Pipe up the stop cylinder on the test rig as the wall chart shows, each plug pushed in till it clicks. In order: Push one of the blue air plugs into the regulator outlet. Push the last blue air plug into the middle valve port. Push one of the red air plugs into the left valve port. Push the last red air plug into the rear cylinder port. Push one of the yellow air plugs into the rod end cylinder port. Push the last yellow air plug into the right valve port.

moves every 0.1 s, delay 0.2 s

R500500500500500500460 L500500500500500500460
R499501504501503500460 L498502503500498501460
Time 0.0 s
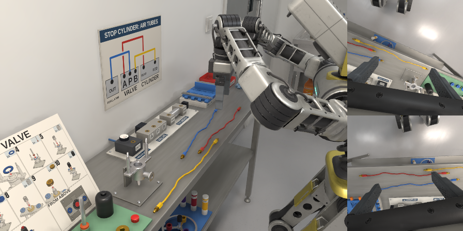C525 R576608570500600500470500404110e616585621 L539594478500600500470500404110e558571417

R496504510503507501460e508493503 L495505509499494503460e501491505
R493507517505511502460e513490505 L493509515497490504460e502484509
R492509523506514503500e515491506 L491512519497487506500e502481514
R491511527506516504500e515492506 L488515522497486507500e501482517
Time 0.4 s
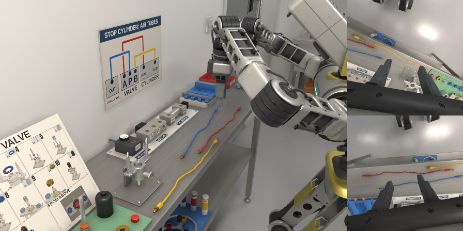C525 R574610574499600504461503408030e619583622 L537596482497600498479497402030e559567419

R490512528507517504500e515490505 L487517522497485507500e498487520
R490513528507516503500e513489503 L487518522497485507500e494494523
R490514528507516503500e511490502 L487520522498486507500e492498524
R490515529507516504500e508495502 L487521522498486507500
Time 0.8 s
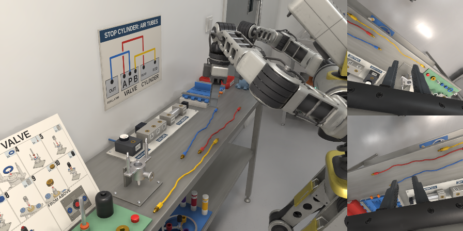C525 R570615586496599515440509421030e625579624 L532603491488599491501491400030e557562428

R490516529507517504500e504501502 L487522521497485507500
R490517528507517503500 L487524521497485507500
R491517528507516503500 L487525521497486507500
R491518528507516504500 L488526520497486507500
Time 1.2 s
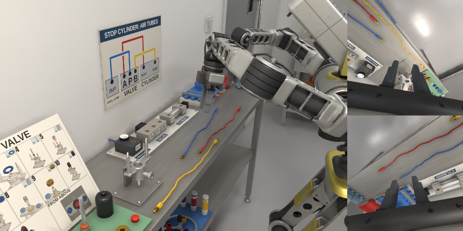C525 R565622599497597526421513440030e627579625 L526613501480597483525488404030e554562440

R492518527507516504500 L489525520497485507500
R492519526507516503500 L489526519497485507500
R491520525507516503500 L488527518497486507500
R492521523507516504500 L489527517498486507500
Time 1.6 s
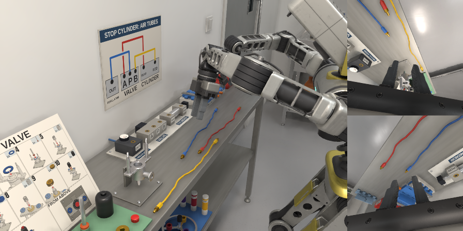C525 R562630611500593536408514462030e626582625 L521624510476593473547487413030e551566454

R493520522507517504500 L490527516498486507500e500513532
R494520521507517503500 L491527514497486507500
R494521519507516503500 L492526513497486507500
R494522517507516504500 L492526512497485507500
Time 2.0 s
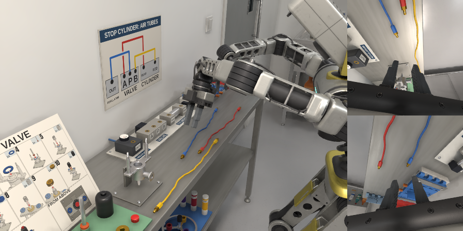C525 R559639621506589545401512488030e622585624 L517636516473589464566489425030e551572469

R495522515507516504500 L493526511497485507500
R496521513507516503500 L494526509497486507500
R497521510507516503500 L495525507497486506500
R498520507506515503500 L497523505498487506500
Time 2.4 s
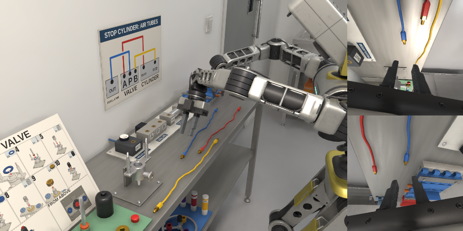C525 R556649628513584552401507514030e616590622 L513648521474584453582494443030e553583482

R498517505505513503500 L499519504498489506500
R499513502504510502500 L499514502498491505500
R500509501503507502500 L499510501499493503500
R500506500502504501500 L500506500499496502500
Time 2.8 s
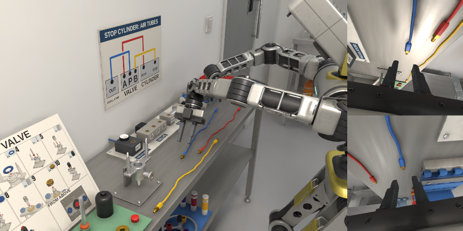C525 R556656630521581555406502534030e611594619 L513656523476581446591499458030e556592490

hold
hold
R500500500 L499501500
R501506499500501500500 L500506499
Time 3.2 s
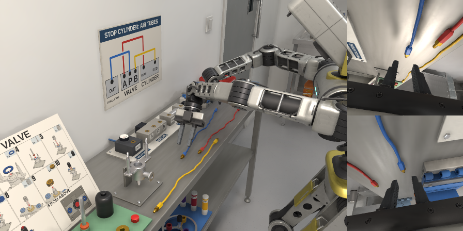C525 R556658630523580556407500537030e610595618 L513658523477580444592500461030e557594492

R501512498 L501512499
R501516499500501500500 L501516499
R501517500 L501517500
R500515500 L500515500
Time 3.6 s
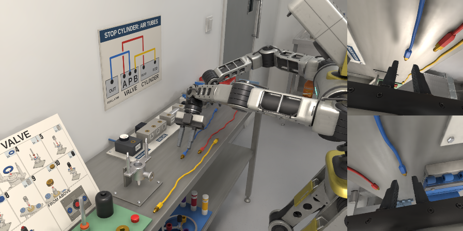C525 R556662630523580555408500539030e609597618 L513662522477580444592500461030e557597492

R500512499 L500512500
R500508500 L500508500
R500504500 L500504500
R500502500
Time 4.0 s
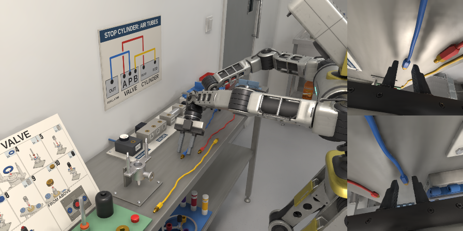C525 R556667629523580555408500539030e609599617 L513667522477580444592500461030e558601493

hold
hold
R500499500500500500470 L500500500500500500470
hold
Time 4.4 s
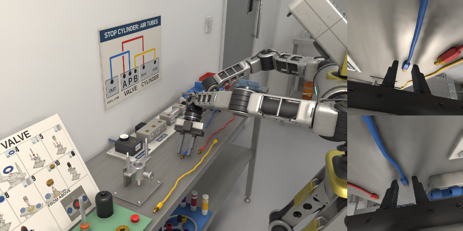C525 R556668629523580555408500539030e609600617 L513668522477580444592500461030e558601493

hold
hold
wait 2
R499492499498501502500 L500492500503498500500
R497484497496503505500 L498484500506496501500
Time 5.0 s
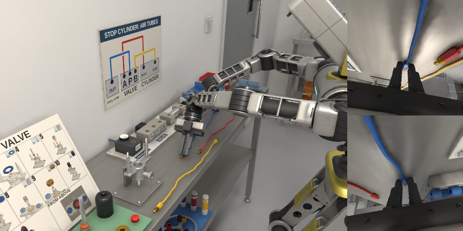C525 R556668629523580555408500539014e609599617 L513668522477580444592500461013e558601493

R493479493493505508500e506487505 L495479500511494502500
R489479489491506510500 L493480500514493502500
R485480485490507511500 L490480500516492502500
R482482482490507512500 L488481501516491502500
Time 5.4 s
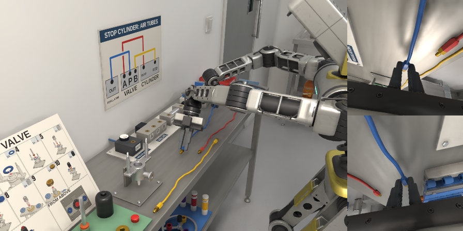C525 R553660627518587546411494545014e611595619 L511660522479587455595508469013e553593485

R479483479489506512500 L486482501516491502500
R476484477489506512500 L484484500516492502500
R472485474489507512500 L482485500516492503500e495488477
R470486472489507512500 L481487501516492503500
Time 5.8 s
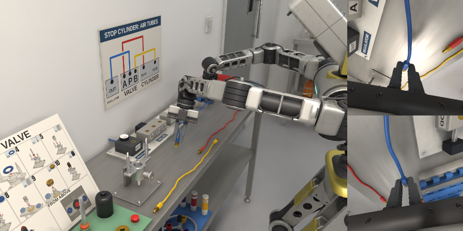C525 R544652618505595530418487555014e611593619 L505652523480595474598516485013e549587474

R469488470490506512500 L480488501516492502500
R468489469490506512500 L478488501516492502500
R467491467489507512500 L477490501516491503500
R465491467489507512500e487498488 L477492501516491503500
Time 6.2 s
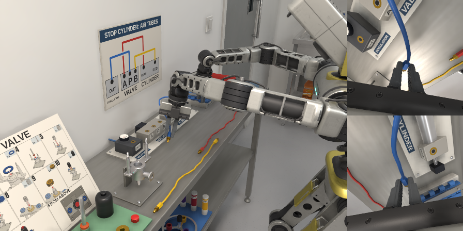C525 R531647605490598515426483565014e606593615 L496647523479598495598521502013e547585466

R465493467490506512500 L477494501516492503500
R465494467490506512500 L477495501516492503500
R465495467489507512500 L477495502516492503500
R465496467489507512500 L477496502516492502500
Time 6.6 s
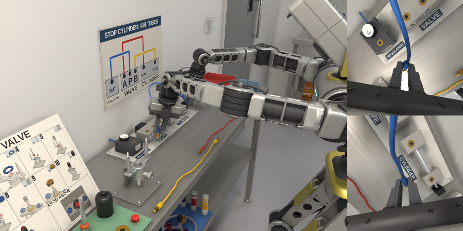C525 R515643590474596501437482575014e599594609 L486644524474595515595523520013e546587459

R466498468490506512500 L478498502515492502500e499506491
R468499470490506513500 L478499502515491503500
R470499472490507513500 L480499503516491503500
R471501474489507512500 L481501502516492503500
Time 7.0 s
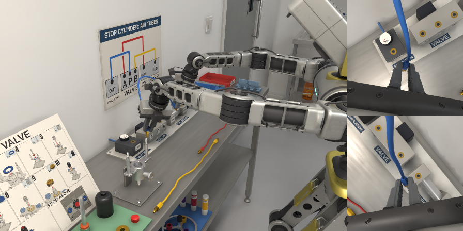C525 R501642576456589490448484584014e594596603 L476642525468589533591519537013e545590456

R473502476489507512500 L482502502516492503500
R476503479490507512500 L484503503516492503500
R480504482490506512500 L487504503516492503500
R483505485490506512500 L489505503516492503500
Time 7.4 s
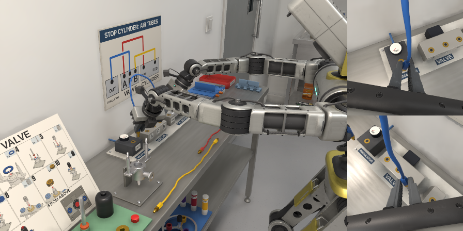C525 R489643566440578482460490591014e590601598 L468643526459577549585512552013e545596451

R487506489491506511500 L491505503514492502500
R491505493492505509500 L494505503511494502500e501507493
R495504497494503507500 L497504503509496502500e500499495
R498503498496502505500 L498502502506497501500e501491497
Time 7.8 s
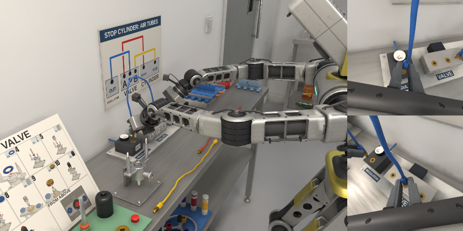C525 R483645561427564478469498595014e591607598 L465646527451564559578503563013e545601447

L499501500503498500500
R500501501499501501500
hold
R500500500
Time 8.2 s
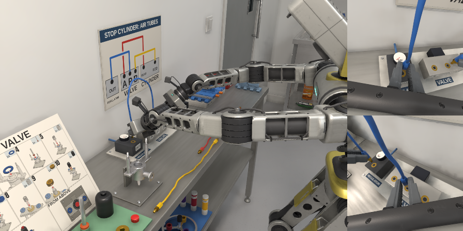C525 R482646560423560477471500596014e592610599 L464646527448560561576500565013e545599447

hold
R500500500 L500501500
R500505499 L501506499500500501500e500497500
R500509499 L502510499501500502500e499497500
R500509499 L501509499
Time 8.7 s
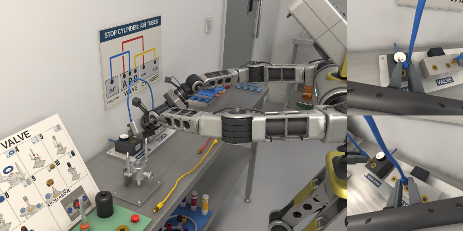C525 R482647560423560477471500596014e592610598 L464647527448560561576500565013e545599447

R500508500 L500507499
R500506500 L500505500
R500506500 L501506500
R500507500 L500508499
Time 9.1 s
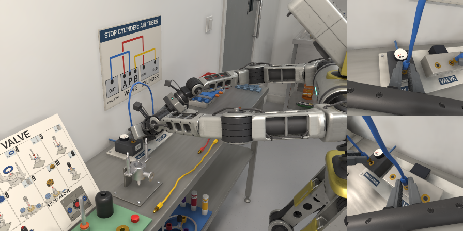C525 R482650560423560477471500596014e592611598 L465651527447559562576500565013e545600446

R500510500 L499511500
R500513500 L499514500
R500515500 L499515500
R500517500 L499518500
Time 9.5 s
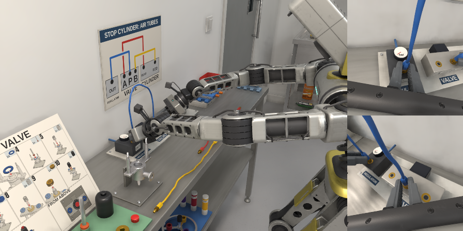C525 R482652560422558477471500596014e592612597 L465652527447558562576500565013e545601447

R499519500 L499519500
R499516500
R500515500501500497500
R500510500 L500511500
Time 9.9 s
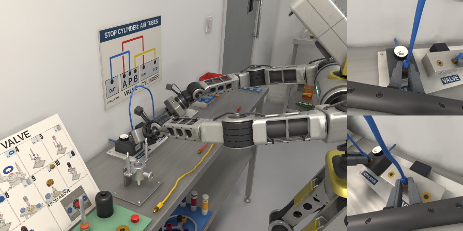C525 R482653560422557477471500596014e592614597 L465653527446556562576500565013e545603447

R500504500 L500505499
R499500500 L500501499
R500497500 L500498499
R500496500 L500497499
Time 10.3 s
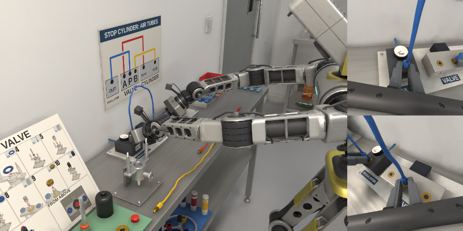C525 R482653560423559477471500596014e592613597 L465653527447558562576500565013e545602447

hold
hold
R500498500500500501515 L500499499500499500514
R500500500500500501513 L500501500500499500513
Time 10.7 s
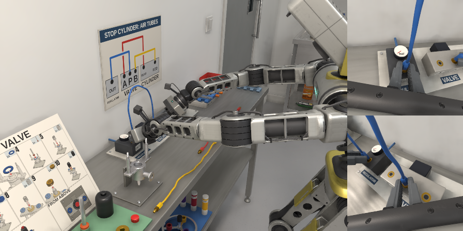C525 R482653560424560477471500596014e592612597 L464653527448559561576500565013e545601447

hold
hold
R500502500
L500500500
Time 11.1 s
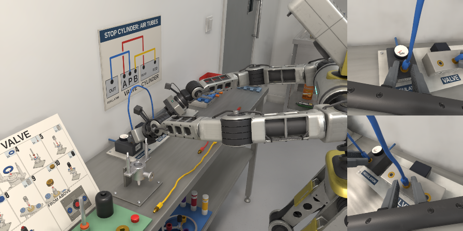C525 R482653560423560477471500596027e592613597 L464654527447559561575500566026e545601447

hold
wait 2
R512497504500500500504 L509496495500501500504e499478493
R524494509 L516493488
R533491516503499497500 L521491482496502500500
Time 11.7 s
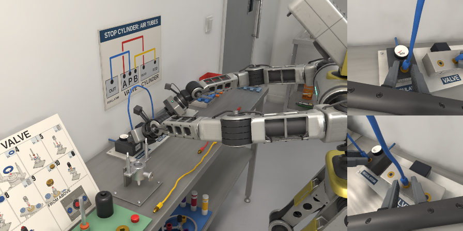C525 R482653560423560477471500596027e593613599 L465654527447559561576500565026e545598446

R537492519505497493500 L525493484491505499500
R539493522508495490500 L526493487488507498500
R541494524510494488500 L527495491485509498500
R542495525510493486500 L527496494484511498500
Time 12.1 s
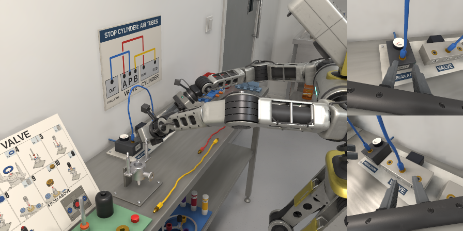C525 R497650567428566479469497595031e603608612 L474650520450564559579505561030e547580442

R543496527510493486500 L528496498484511498500e506478505
R543497530511493486500 L528497500483510498500
R544497532511493486500 L529497502483510498500
R545498532511493486500 L529498503484510498500
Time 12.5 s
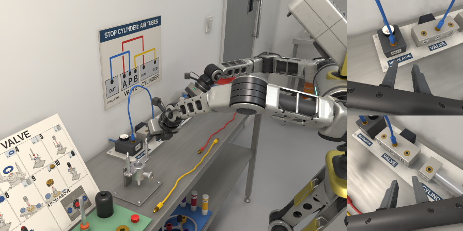C525 R515648578443581484458489590031e613602620 L486648518460578549587516546030e550570444

R545499532511494486500 L529499504484510498500
R545500533510494486500 L528501506484510498500
R545501534510493486500e523489510 L528501507484511498500e503495511
R544502534511493486500 L528502508484511498500e506490523
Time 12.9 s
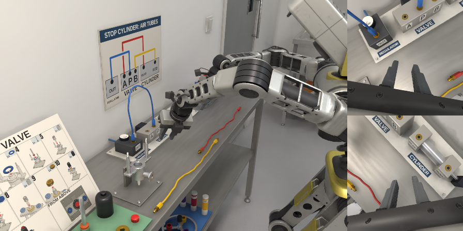C525 R535647592462592494448484584031e623597626 L499647519469589533593522527030e552563450

R543502534511494486500 L527503508484510498500
R542503534511494486500 L526502509484510498500
R540504532511493486500 L525503510484510498500
R537504530510493486500 L523505510484510498500
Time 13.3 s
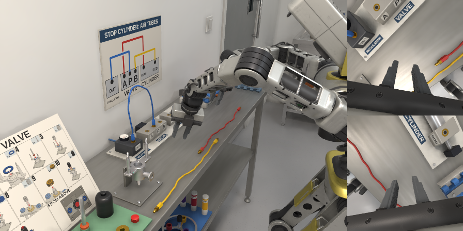C525 R554648607481598506437483576031e633594629 L511648523475596515597524506030e555560461

R535505529510494486500 L522506510484510498500
R532506527511494486500 L520506509484510498500
R530507525511494486500 L519507508484510498500
R527507522511494486500 L517508508484510499500e502516525
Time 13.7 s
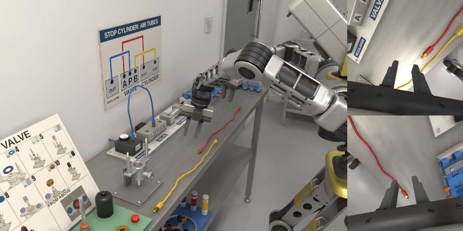C525 R570650620499598520426486566031e639594630 L521650527479598495597520486030e558561473

R524508520511494487500 L515508508484510499500e498524522
R519509516510494487500 L512510506484510498500e498527520
R515510513510494487500 L509510505485510498500e499528520
R510509509510494488500 L506509504486509499500e501526518
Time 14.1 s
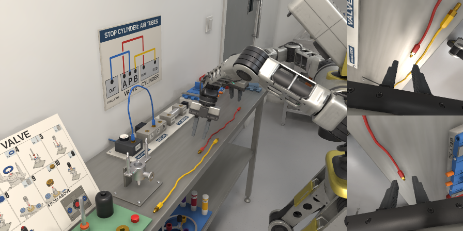C525 R581653629516592537418491557031e641595631 L528654530479594475594512467030e558570484

R507508506508495490500 L504508503488507499500e502523515
R504506503506497492500 L502507501491506499500e502517511
R501505501504498495500 L501505500494504500500e501512506
R500502500503499497500 L500503500497502500500
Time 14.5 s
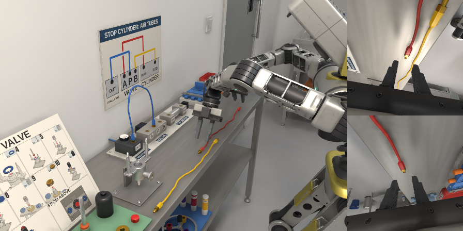C525 R585657633527582550413498549031e636596630 L531657532477588460589502454030e558580490

hold
hold
R500507499 L499506501e498508500
R499513499499500501500 L498512501e496516499
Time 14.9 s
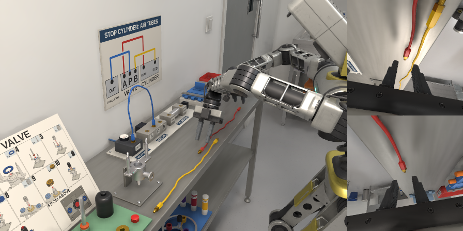C525 R585658633529579553412500548031e635597629 L531658532476587457587500452030e558582491

R499517500 L498516500499500500500e496521499
R500517500 L499517500e497521500
R500515500 L500515500
R500512500 L500511500
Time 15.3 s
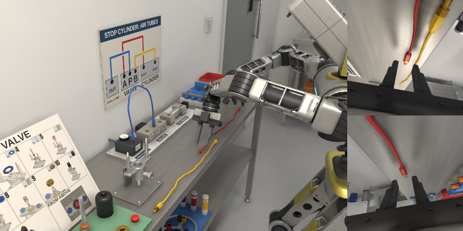C525 R585663633529580552412500548031e634599629 L530664532476586456587500451030e557590491

R500508500 L500507500
R500504500 L500504500
L500502500
hold
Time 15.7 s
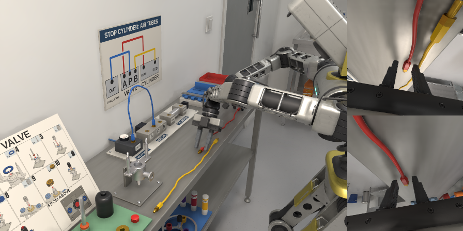C525 R585668633529580553413500548031e633600629 L530668532476586456587500451030e557593491

R500500500500500500470 L500500500500500500470
hold
hold
hold
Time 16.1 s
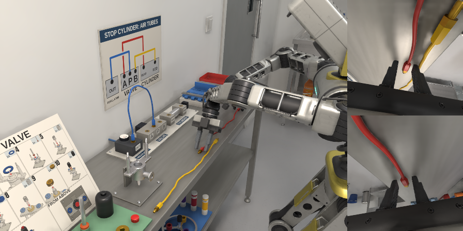C525 R585668633529580553412500548014e633600629 L530668532476586456587500451015e557593491

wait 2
R499492499498501502500 L499492500503498500500
R496483497496502505500 L497483501507497500500
R491478495493504509500 L494478501512495499500
R486477493491506511500 L492478502515494498500
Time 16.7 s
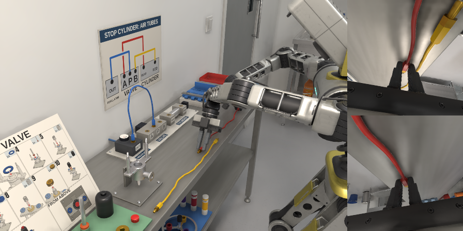C525 R585666633528582551413499549014e635599629 L530666532476588458588502453013e555590489

R480479490489507513500 L488479503516493498500
R475480487489507513500 L485480504517492499500
R470482485489506513500e494491499 L481481505517492499500e493490475
R466483483490506513500 L479483505517493499500e494492477
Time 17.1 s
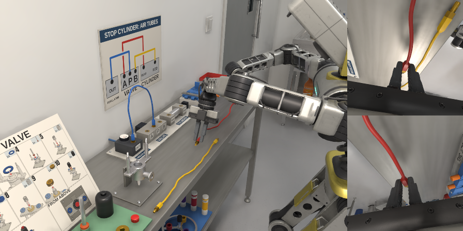C525 R578656629516592536419492558014e637596630 L525657533481595477592509463013e551584477

R464485481490506514500 L477485506517493499500
R461486480489506514500 L475486506518493499500
R459488479489506513500 L474488507518493499500
R457489477489506513500 L473490507517493499500
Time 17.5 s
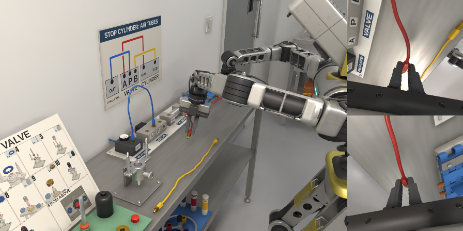C525 R563649621500598521427486567014e632593628 L516649536484599500596516477013e548582468

R455491477489506514500 L473491508517493499500
R455492477490507514500 L472492508517493500500
R455493477490507514500 L472494508517493500500
R455495477489506514500 L472495507517492499500
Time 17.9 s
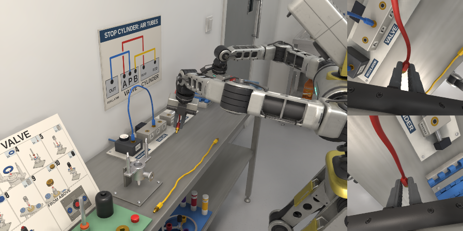C525 R544645612482598505437484576014e623594625 L504645539484596524598518492013e546586462

R456497478489506513500 L473496508517492499500e498510496
R458497478490506513500 L474497508517493499500
R460498479490506514500 L475499508517493500500
R462500481489506514500 L476500508517493499500
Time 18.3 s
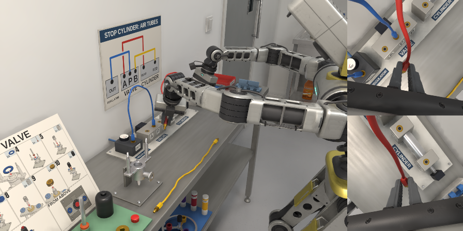C525 R524642602463593492447486584014e614597621 L492643543482587545598517508013e546592460

R464502483489507514500 L478501508517493499500
R468504485490507514500 L481503508518493500500
R473504487490506514500 L484504507518492500500
R477505489490506513500 L486504506517492499500
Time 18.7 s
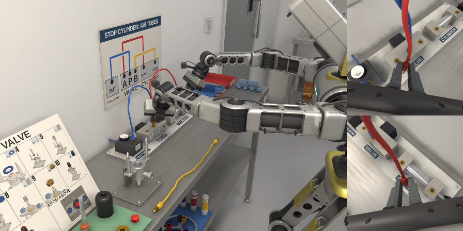C525 R508643593444581483459491591014e609602617 L482643546477573564597511522013e546600459

R483506492491506512500 L490505506515494499500
R489505495492505510500 L494506505512495499500
R494504497494503508500 L497505503509496500500
R497503499496502506500 L498503501507497500500
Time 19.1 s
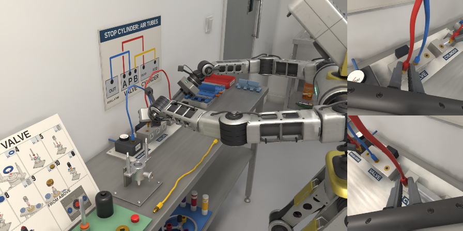C525 R499645589429566478468497595014e609608616 L477645549471557577594503533013e546609458

hold
R500501500
hold
hold
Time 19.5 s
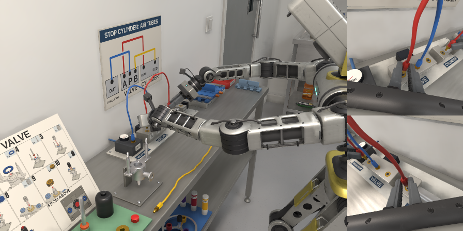C525 R498646589423560477471500596014e610610617 L476646549468550580593500537013e547612457

L500500501
R500501500 L500501501
R499505500 L501504501
R499509501499500501500 L501508501
R500509501 L500509501
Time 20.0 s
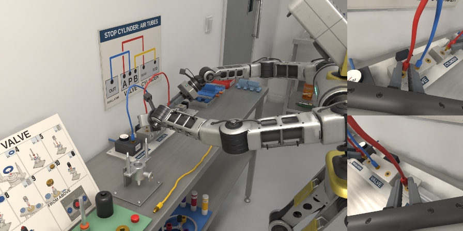C525 R498646589424560477471500596014e610611617 L476647549468550580593500537013e547612457

R500506500 L500507500
R500505500 L500506500
R500506500 L500506500
R500508500 L500508500
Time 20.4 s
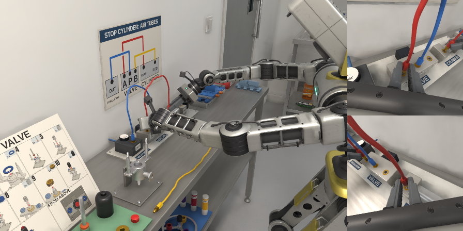C525 R497650589423559476471501596014e610612616 L476650550468550580593500537013e547614458

R500511500 L500511500
R500514500e499501499 L500514500499500499500
R500515500 L500515500
R500517500 L500518500
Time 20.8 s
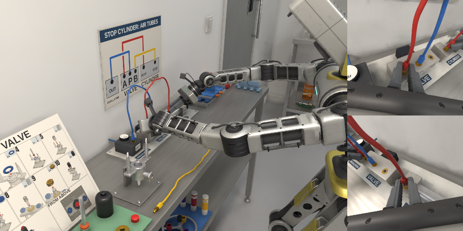C525 R497652589422558476471500596014e610613616 L476652549468549581593500537013e548616459

R499519500 L500519500
R499517500 L500516500
R500515500 L500515500
R500510500 L500510500
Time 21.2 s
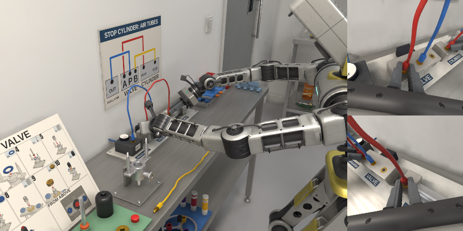C525 R498653589421557476471500596014e610614616 L476653549467548581593500537013e549617460

R500505500 L500505500
R500501500 L500501500
R500498500 L500498500
R500497500 L500497500
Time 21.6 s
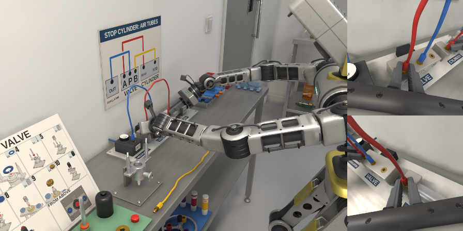C525 R497653589422558476471500596014e610613616 L476653550468549581593500537013e548616459

hold
hold
R500499500500500500514 L500499500500500500514
R500500500500500501513 L500501501500500500513
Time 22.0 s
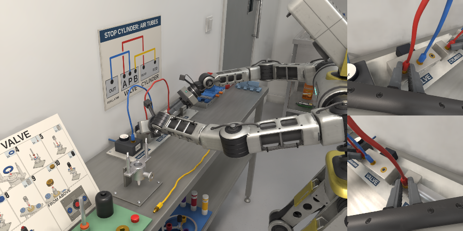C525 R497653589423560476471501596014e610613616 L476653550468551580593500537013e548615459

R500502500 L501503500500500500500
hold
hold
hold
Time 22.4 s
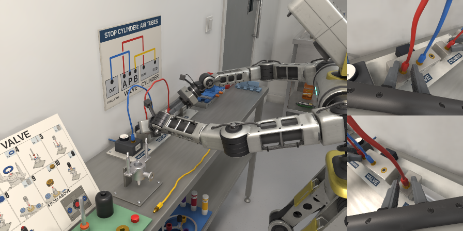C525 R497653589423559476471500596027e610613616 L476653550468551580593500537026e548616459

hold
hold
R512497502500500500504 L504496488500500500504e497494480
R523493503501500499500 L509492476499500500500
R530490502504498495500 L512489466495502500500
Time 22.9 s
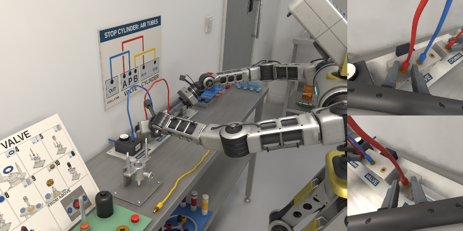C525 R499653589423559476471500596027e612613617 L477653548468551580593500537030e547615456

R530491498507496491500 L514489463490505501500
R529493494509495488500 L513491461485506500500
R527495491511493487500 L512492462482507500500
R526496488512493486500 L512492462481508500500
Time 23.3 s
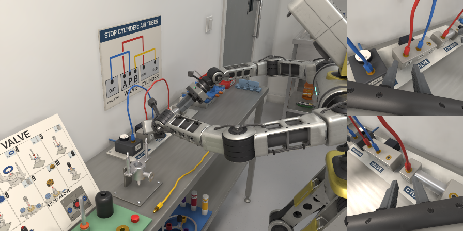C525 R512649588431569479466495594031e618607622 L482648532472561574595505532030e547606439

R525497486512493485500 L512492461482508500500e502475482
R523497483511493485500 L511493460482507500500
R522498481511493485500 L511493461481507500500
R522500479512493485500 L511494462481508500500
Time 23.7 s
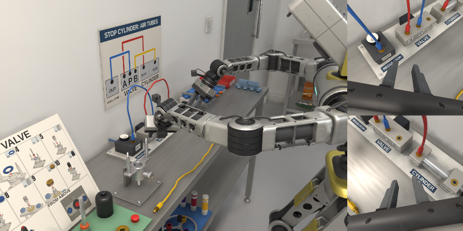C525 R523647582449585486455488588031e616601622 L487645516478579558597513519030e548596431

R521500479512493486500 L511495461481508500500
R519500478511493486500 L510496461482507500500
R518502477511493485500 L510496463482507500500
R517503477511493485500e475488479 L509497464481508500500e504484495
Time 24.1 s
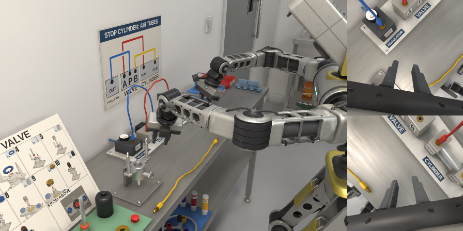C525 R532647573469595497442484580031e607597616 L492643499483592537599517504030e550590425

R516504477511493486500 L509499466481508500500
R515504478512494486500 L508499468482507501500
R514505478512494486500 L507501469482507501500
R512506479511493486500 L507502471482507500500
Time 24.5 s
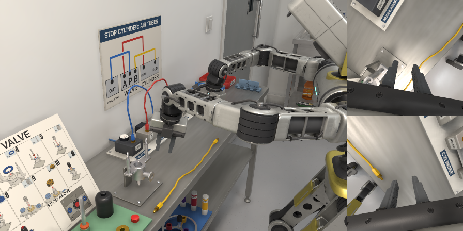C525 R539649563490599512431484571031e597592606 L496642484485598512598517489030e551584423

R511507481511493486500 L507503474482507500500
R509508483511493486500 L506504478481507500500
R508509484511493486500e481498464 L505505480481507500500
R507510486511493486500e482492460 L504506483482507500500
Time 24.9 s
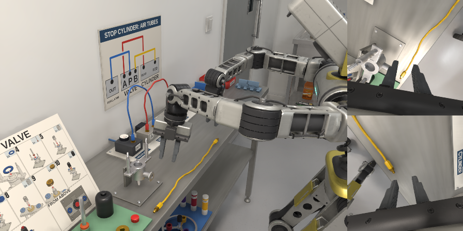C525 R544651555509595529421489561031e587592592 L499643472484598487596512474030e552582423

R505510489511493487500e485491460 L503508487483507501500
R503509492510494488500e489494463 L502508491484506501500
R502508495508495490500e492498469 L501508495486505500500
R501506498506496493500e495502479 L500506498490504500500
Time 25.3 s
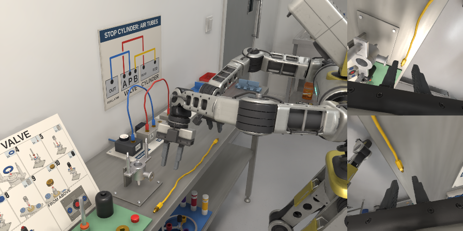C525 R546656550524586546414496551031e581589576 L500646466481591464592505462030e550581428

R500505500505498495500 L500505499493503500500
R500503500503499497500
hold
L501500500500500500500
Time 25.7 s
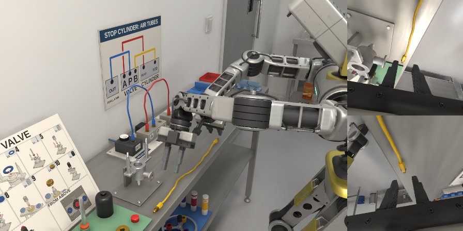C525 R546658549529580553412500548031e579591569 L500648466479587455591500458030e549581432

hold
R500502500 L500500500
R500510500
R501519500
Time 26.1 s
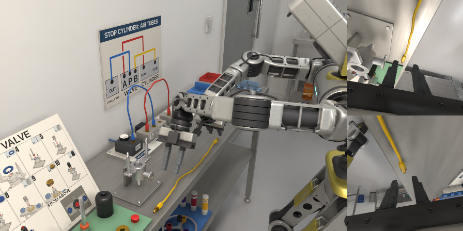C525 R546658549529580553412500548031e579591569 L500648466479587455591500458030e549581432

R501521500
R500518500
R499512500
R500507500
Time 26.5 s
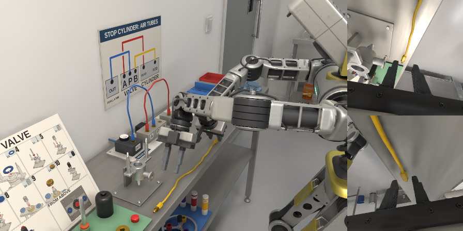C525 R547666549529580553412500548031e579596567 L500648466479587455591500458030e549581432

R500503500
R500501500
R500500500500501500470
hold
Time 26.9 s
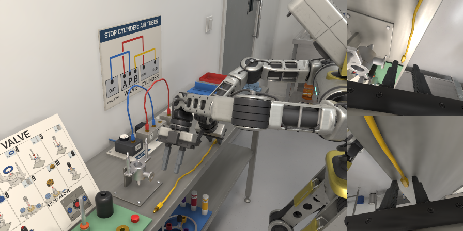C525 R547668549529580553412500548031e579597567 L500648466479587455591500458030e549581432

hold
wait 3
R502492508500499500500 L503501507
R504485517500498500500 L507503514
R508486530499498500500 L509505517e497499513
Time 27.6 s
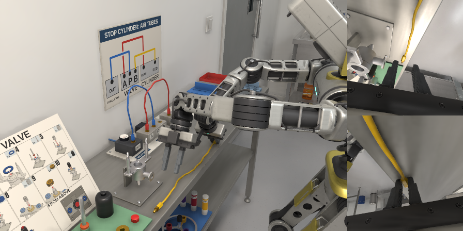C525 R547668550529580553412500548014e579596568 L500648466479587455591500458030e549581432

R511491540500498500500 L508508517
R512496546 L507509516
R512499545500499500500 L507511514
R511500540500498500500 L506511511
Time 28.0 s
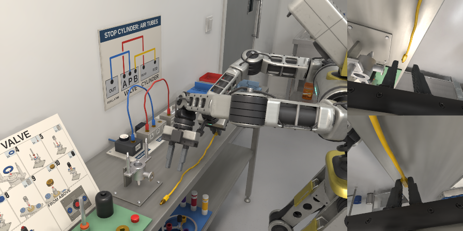C525 R550663564527580554411500545014e583590584 L504651473479587455591500458030e547582438

R509501533 L504511510
R506502524500499499500 L503512508
R504501516500499499500 L503511506
R502500508500499500500 L502507503
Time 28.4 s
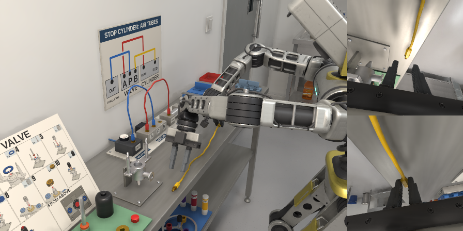C525 R555663580526580554410500544014e589588595 L506656478479587455591500458030e546585441

hold
hold
hold
L502505498
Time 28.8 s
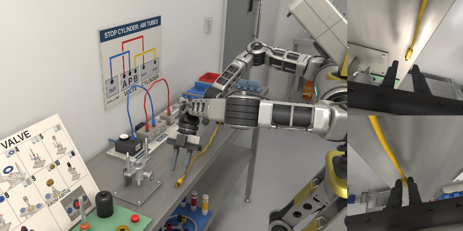C525 R556663583525580554409500543014e590588597 L507658479479587455591500458030e546586442

L503511498500501500500
L503516498
L501517499
L500515500
L500512500
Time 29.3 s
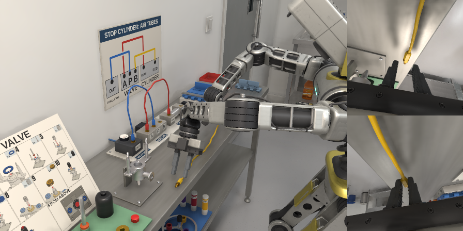C525 R556663583526580554410500543014e590588597 L508663478478587455590500457030e546589442

L501508500
L500504500e500498502
hold
hold
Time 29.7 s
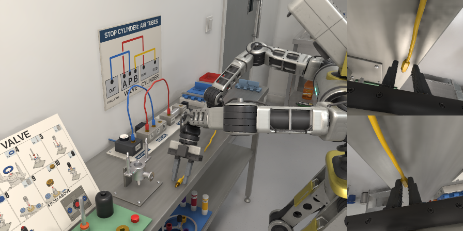C525 R556663583526580554410500543014e590588597 L508668478478587455590500457030e546590443

L500500500
L500500500500500500470
hold
hold
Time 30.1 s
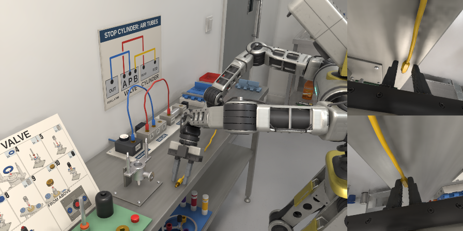C525 R556663583526580554410500543014e590588597 L508668478478587455590500457028e546590443

hold
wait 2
R499493501498501502500 L501492504503499500500
R498486502496502505500 L501483509506497500500
R496482503493505509500 L501478515511495500500
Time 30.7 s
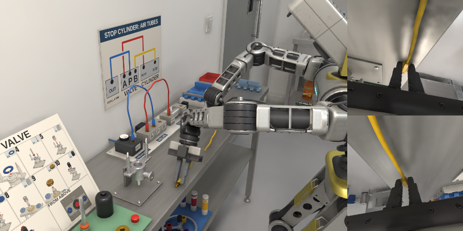C525 R555662583525581553410500543014e591587598 L508667479479587456590501457013e546590442

R493482505490506511500 L500478520515493500500
R490483508489507512500 L498479526517492501500
R488484510489507513500 L497480531517492501500
R486485512489507513500 L496481535517492500500
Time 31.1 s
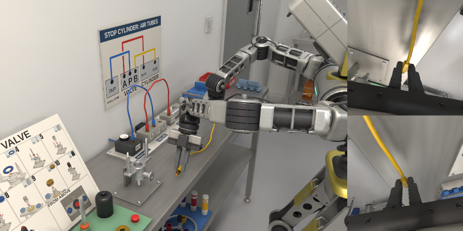C525 R553654586516590540414492551014e598582606 L508658488481594473594509467013e547586439

R484486513489507513500e521495518 L494483538518493500500e499497507
R483488514489507513500e520497516 L493486541518493501500
R481489515489507513500e519501515 L492486543517492501500
R480491516489507513500e517505514 L492488545517492500500
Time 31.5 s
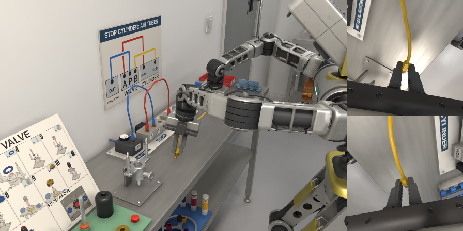C525 R546648591500597524423485562014e607580614 L506650504483598496597516482013e546586442

R479492517489506513500e515505512 L491489547517492501500
R479492517489506513500 L490491547517492501500
R478493517489507513500 L490492547518493501500
R477495517489507513500 L489494547518493501500
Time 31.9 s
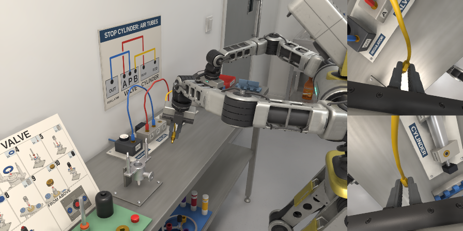C525 R537644598483598508433483572014e614582619 L502645524481596519598519499013e545588450

R478496517489507513500 L489495546517492501500
R479497517489507513500 L489496545517492501500
R479498516489507513500 L489497543518492501500e502510518
R479499514489507514500 L489499540518492501500e502509518
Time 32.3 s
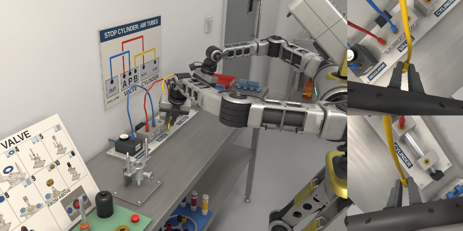C525 R527643606465593494444484581014e618587622 L497643544477589541597518515013e545593459

R480501513489507514500 L489501538517492501500
R482502513489507513500 L490502534517492502500
R484502510489506512500 L491502529517492502500
R489503506491505510500 L493502520514494501500
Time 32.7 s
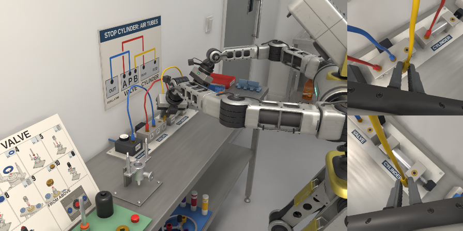C525 R518643612446582484456488589014e620593624 L493643561470575559594513531013e547598467

R492503504494504508500 L495503513510496500500
R494502503495503506500 L497503510508497500500
R495502503495503506500 L498502511507497501500e505526504
R495504503495504507500 L497503509508496501500e510545505
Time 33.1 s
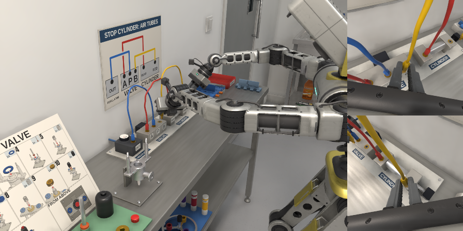C525 R514644614435573479463493593014e622597625 L490644568465564568592507539013e548603469

R494504502494504508500 L494506506511495500500e513547505
R495504501494504507500 L494505503511495501500e512537503
R497504500495503506500 L496504502508495501500e509524502
R498502500496502504500 L498502501505497500500e506514501
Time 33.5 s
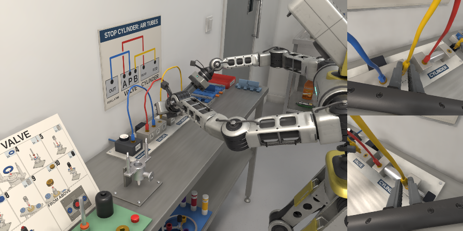C525 R512646615426564478469498595014e624601626 L488646571460554574589502546013e552621471

hold
hold
hold
R500504499500500501500 L500504501501500501500
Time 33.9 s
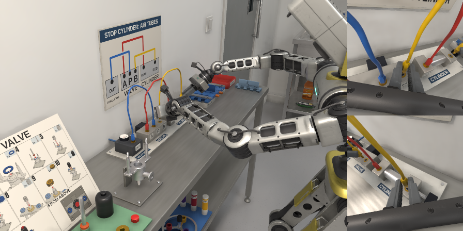C525 R511646615424560477471500596014e625602626 L488647571458550576588500548013e554624472

R500508499500500502500 L500509501
R500509500 L500510501501500500500e505509504
R500506500 L500506501e506508505
R500505500 L500505501e505506504
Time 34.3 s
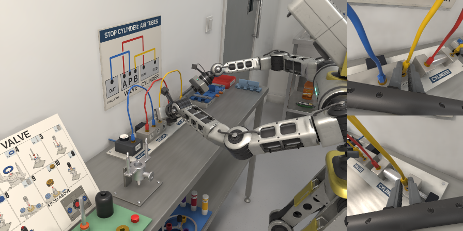C525 R511649615423559477471500596014e625604626 L488649571458549576588500548013e555627473

R500506500 L500506500e504505503
R500508500 L500508500e504506503
R500510500 L500511500e504506503
R500514500 L500514500
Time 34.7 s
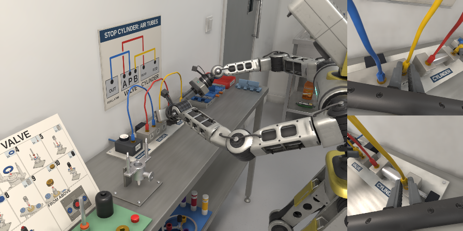C525 R512651615422558477471499596014e625605626 L488651572458548577588500548013e557629474

R500515500 L500515500
R499517500 L499518500
R499519500 L499519500
L499516500
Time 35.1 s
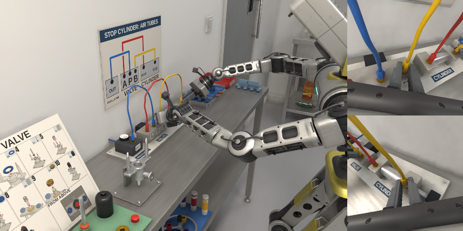C525 R512653615421557477471499596014e625607625 L488653571457547577588500548013e558631475

hold
R499510500 L499510500
R500504500 L499505500
R500500500 L499501500
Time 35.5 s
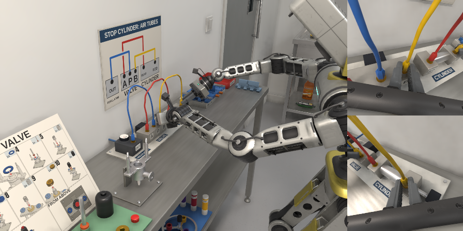C525 R512653615421557477471499596014e625607625 L488653572457547577588500548013e558631475

R500497500 L500497500
R500496500
hold
hold
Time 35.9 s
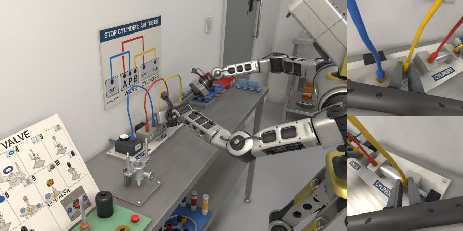C525 R511653615423559477471500596014e625606626 L488653572458549576588500548013e557630475

R500499499500500501515 L500499500500500500514
R500501499500500501513 L500500500500500500513
hold
L500503500500500500500
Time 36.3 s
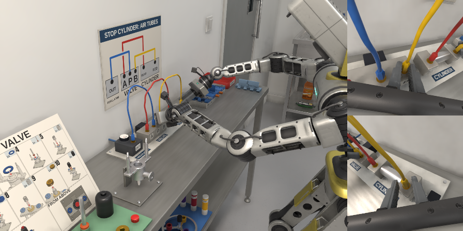C525 R511652615422559477471499596027e625606625 L488653572458549576588500548026e557630475

hold
hold
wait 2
R509498503500500500504 L505498492500500500504
R519494506 L510494483e504518481
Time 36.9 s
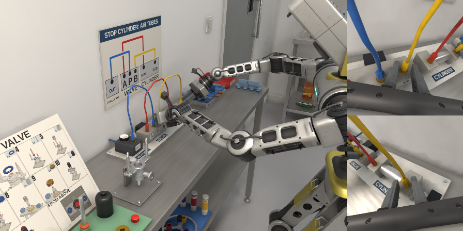C525 R511653615422559477471500596027e625606625 L488653572458549576588500548026e558630475

R528489509 L514490474e509526477
R533485510 L517486470e512527477
R534483510 L517483469e513524480
R532481509 L516481471e513520486
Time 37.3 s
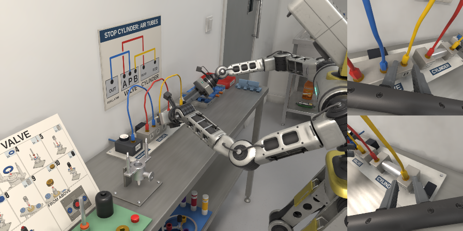C525 R520650618422559477471499596031e636603629 L493650563458549576588500548030e561640465

R527481508 L513481475e512516492
R522483507 L511483479e510512496
R517487505 L508487485e507508499
R511490503 L506491490e504504500
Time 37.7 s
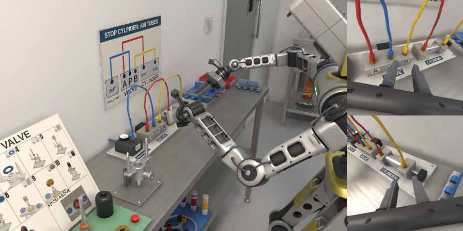C525 R534642622422559477471499596031e649599631 L499642551458549576587500548030e566647461

R505495502 L503495495e502502500
hold
hold
L500500501
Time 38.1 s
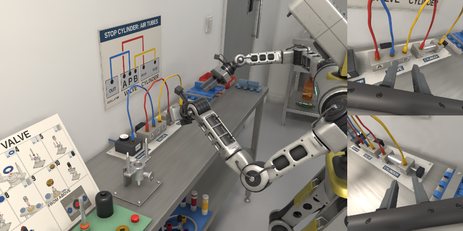C525 R538638623422559477471499596031e652599631 L501639547458549576588500548030e567648461

hold
hold
hold
hold
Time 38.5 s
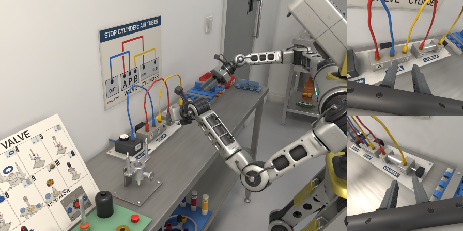C525 R538638623422559477471499596031e652599631 L501639548458549576588500548030e567648461

hold
hold
hold
hold
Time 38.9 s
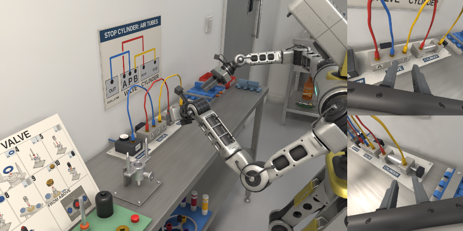C525 R538638623422559477471499596031e652599631 L501639548458549576588500548030e567648461

done
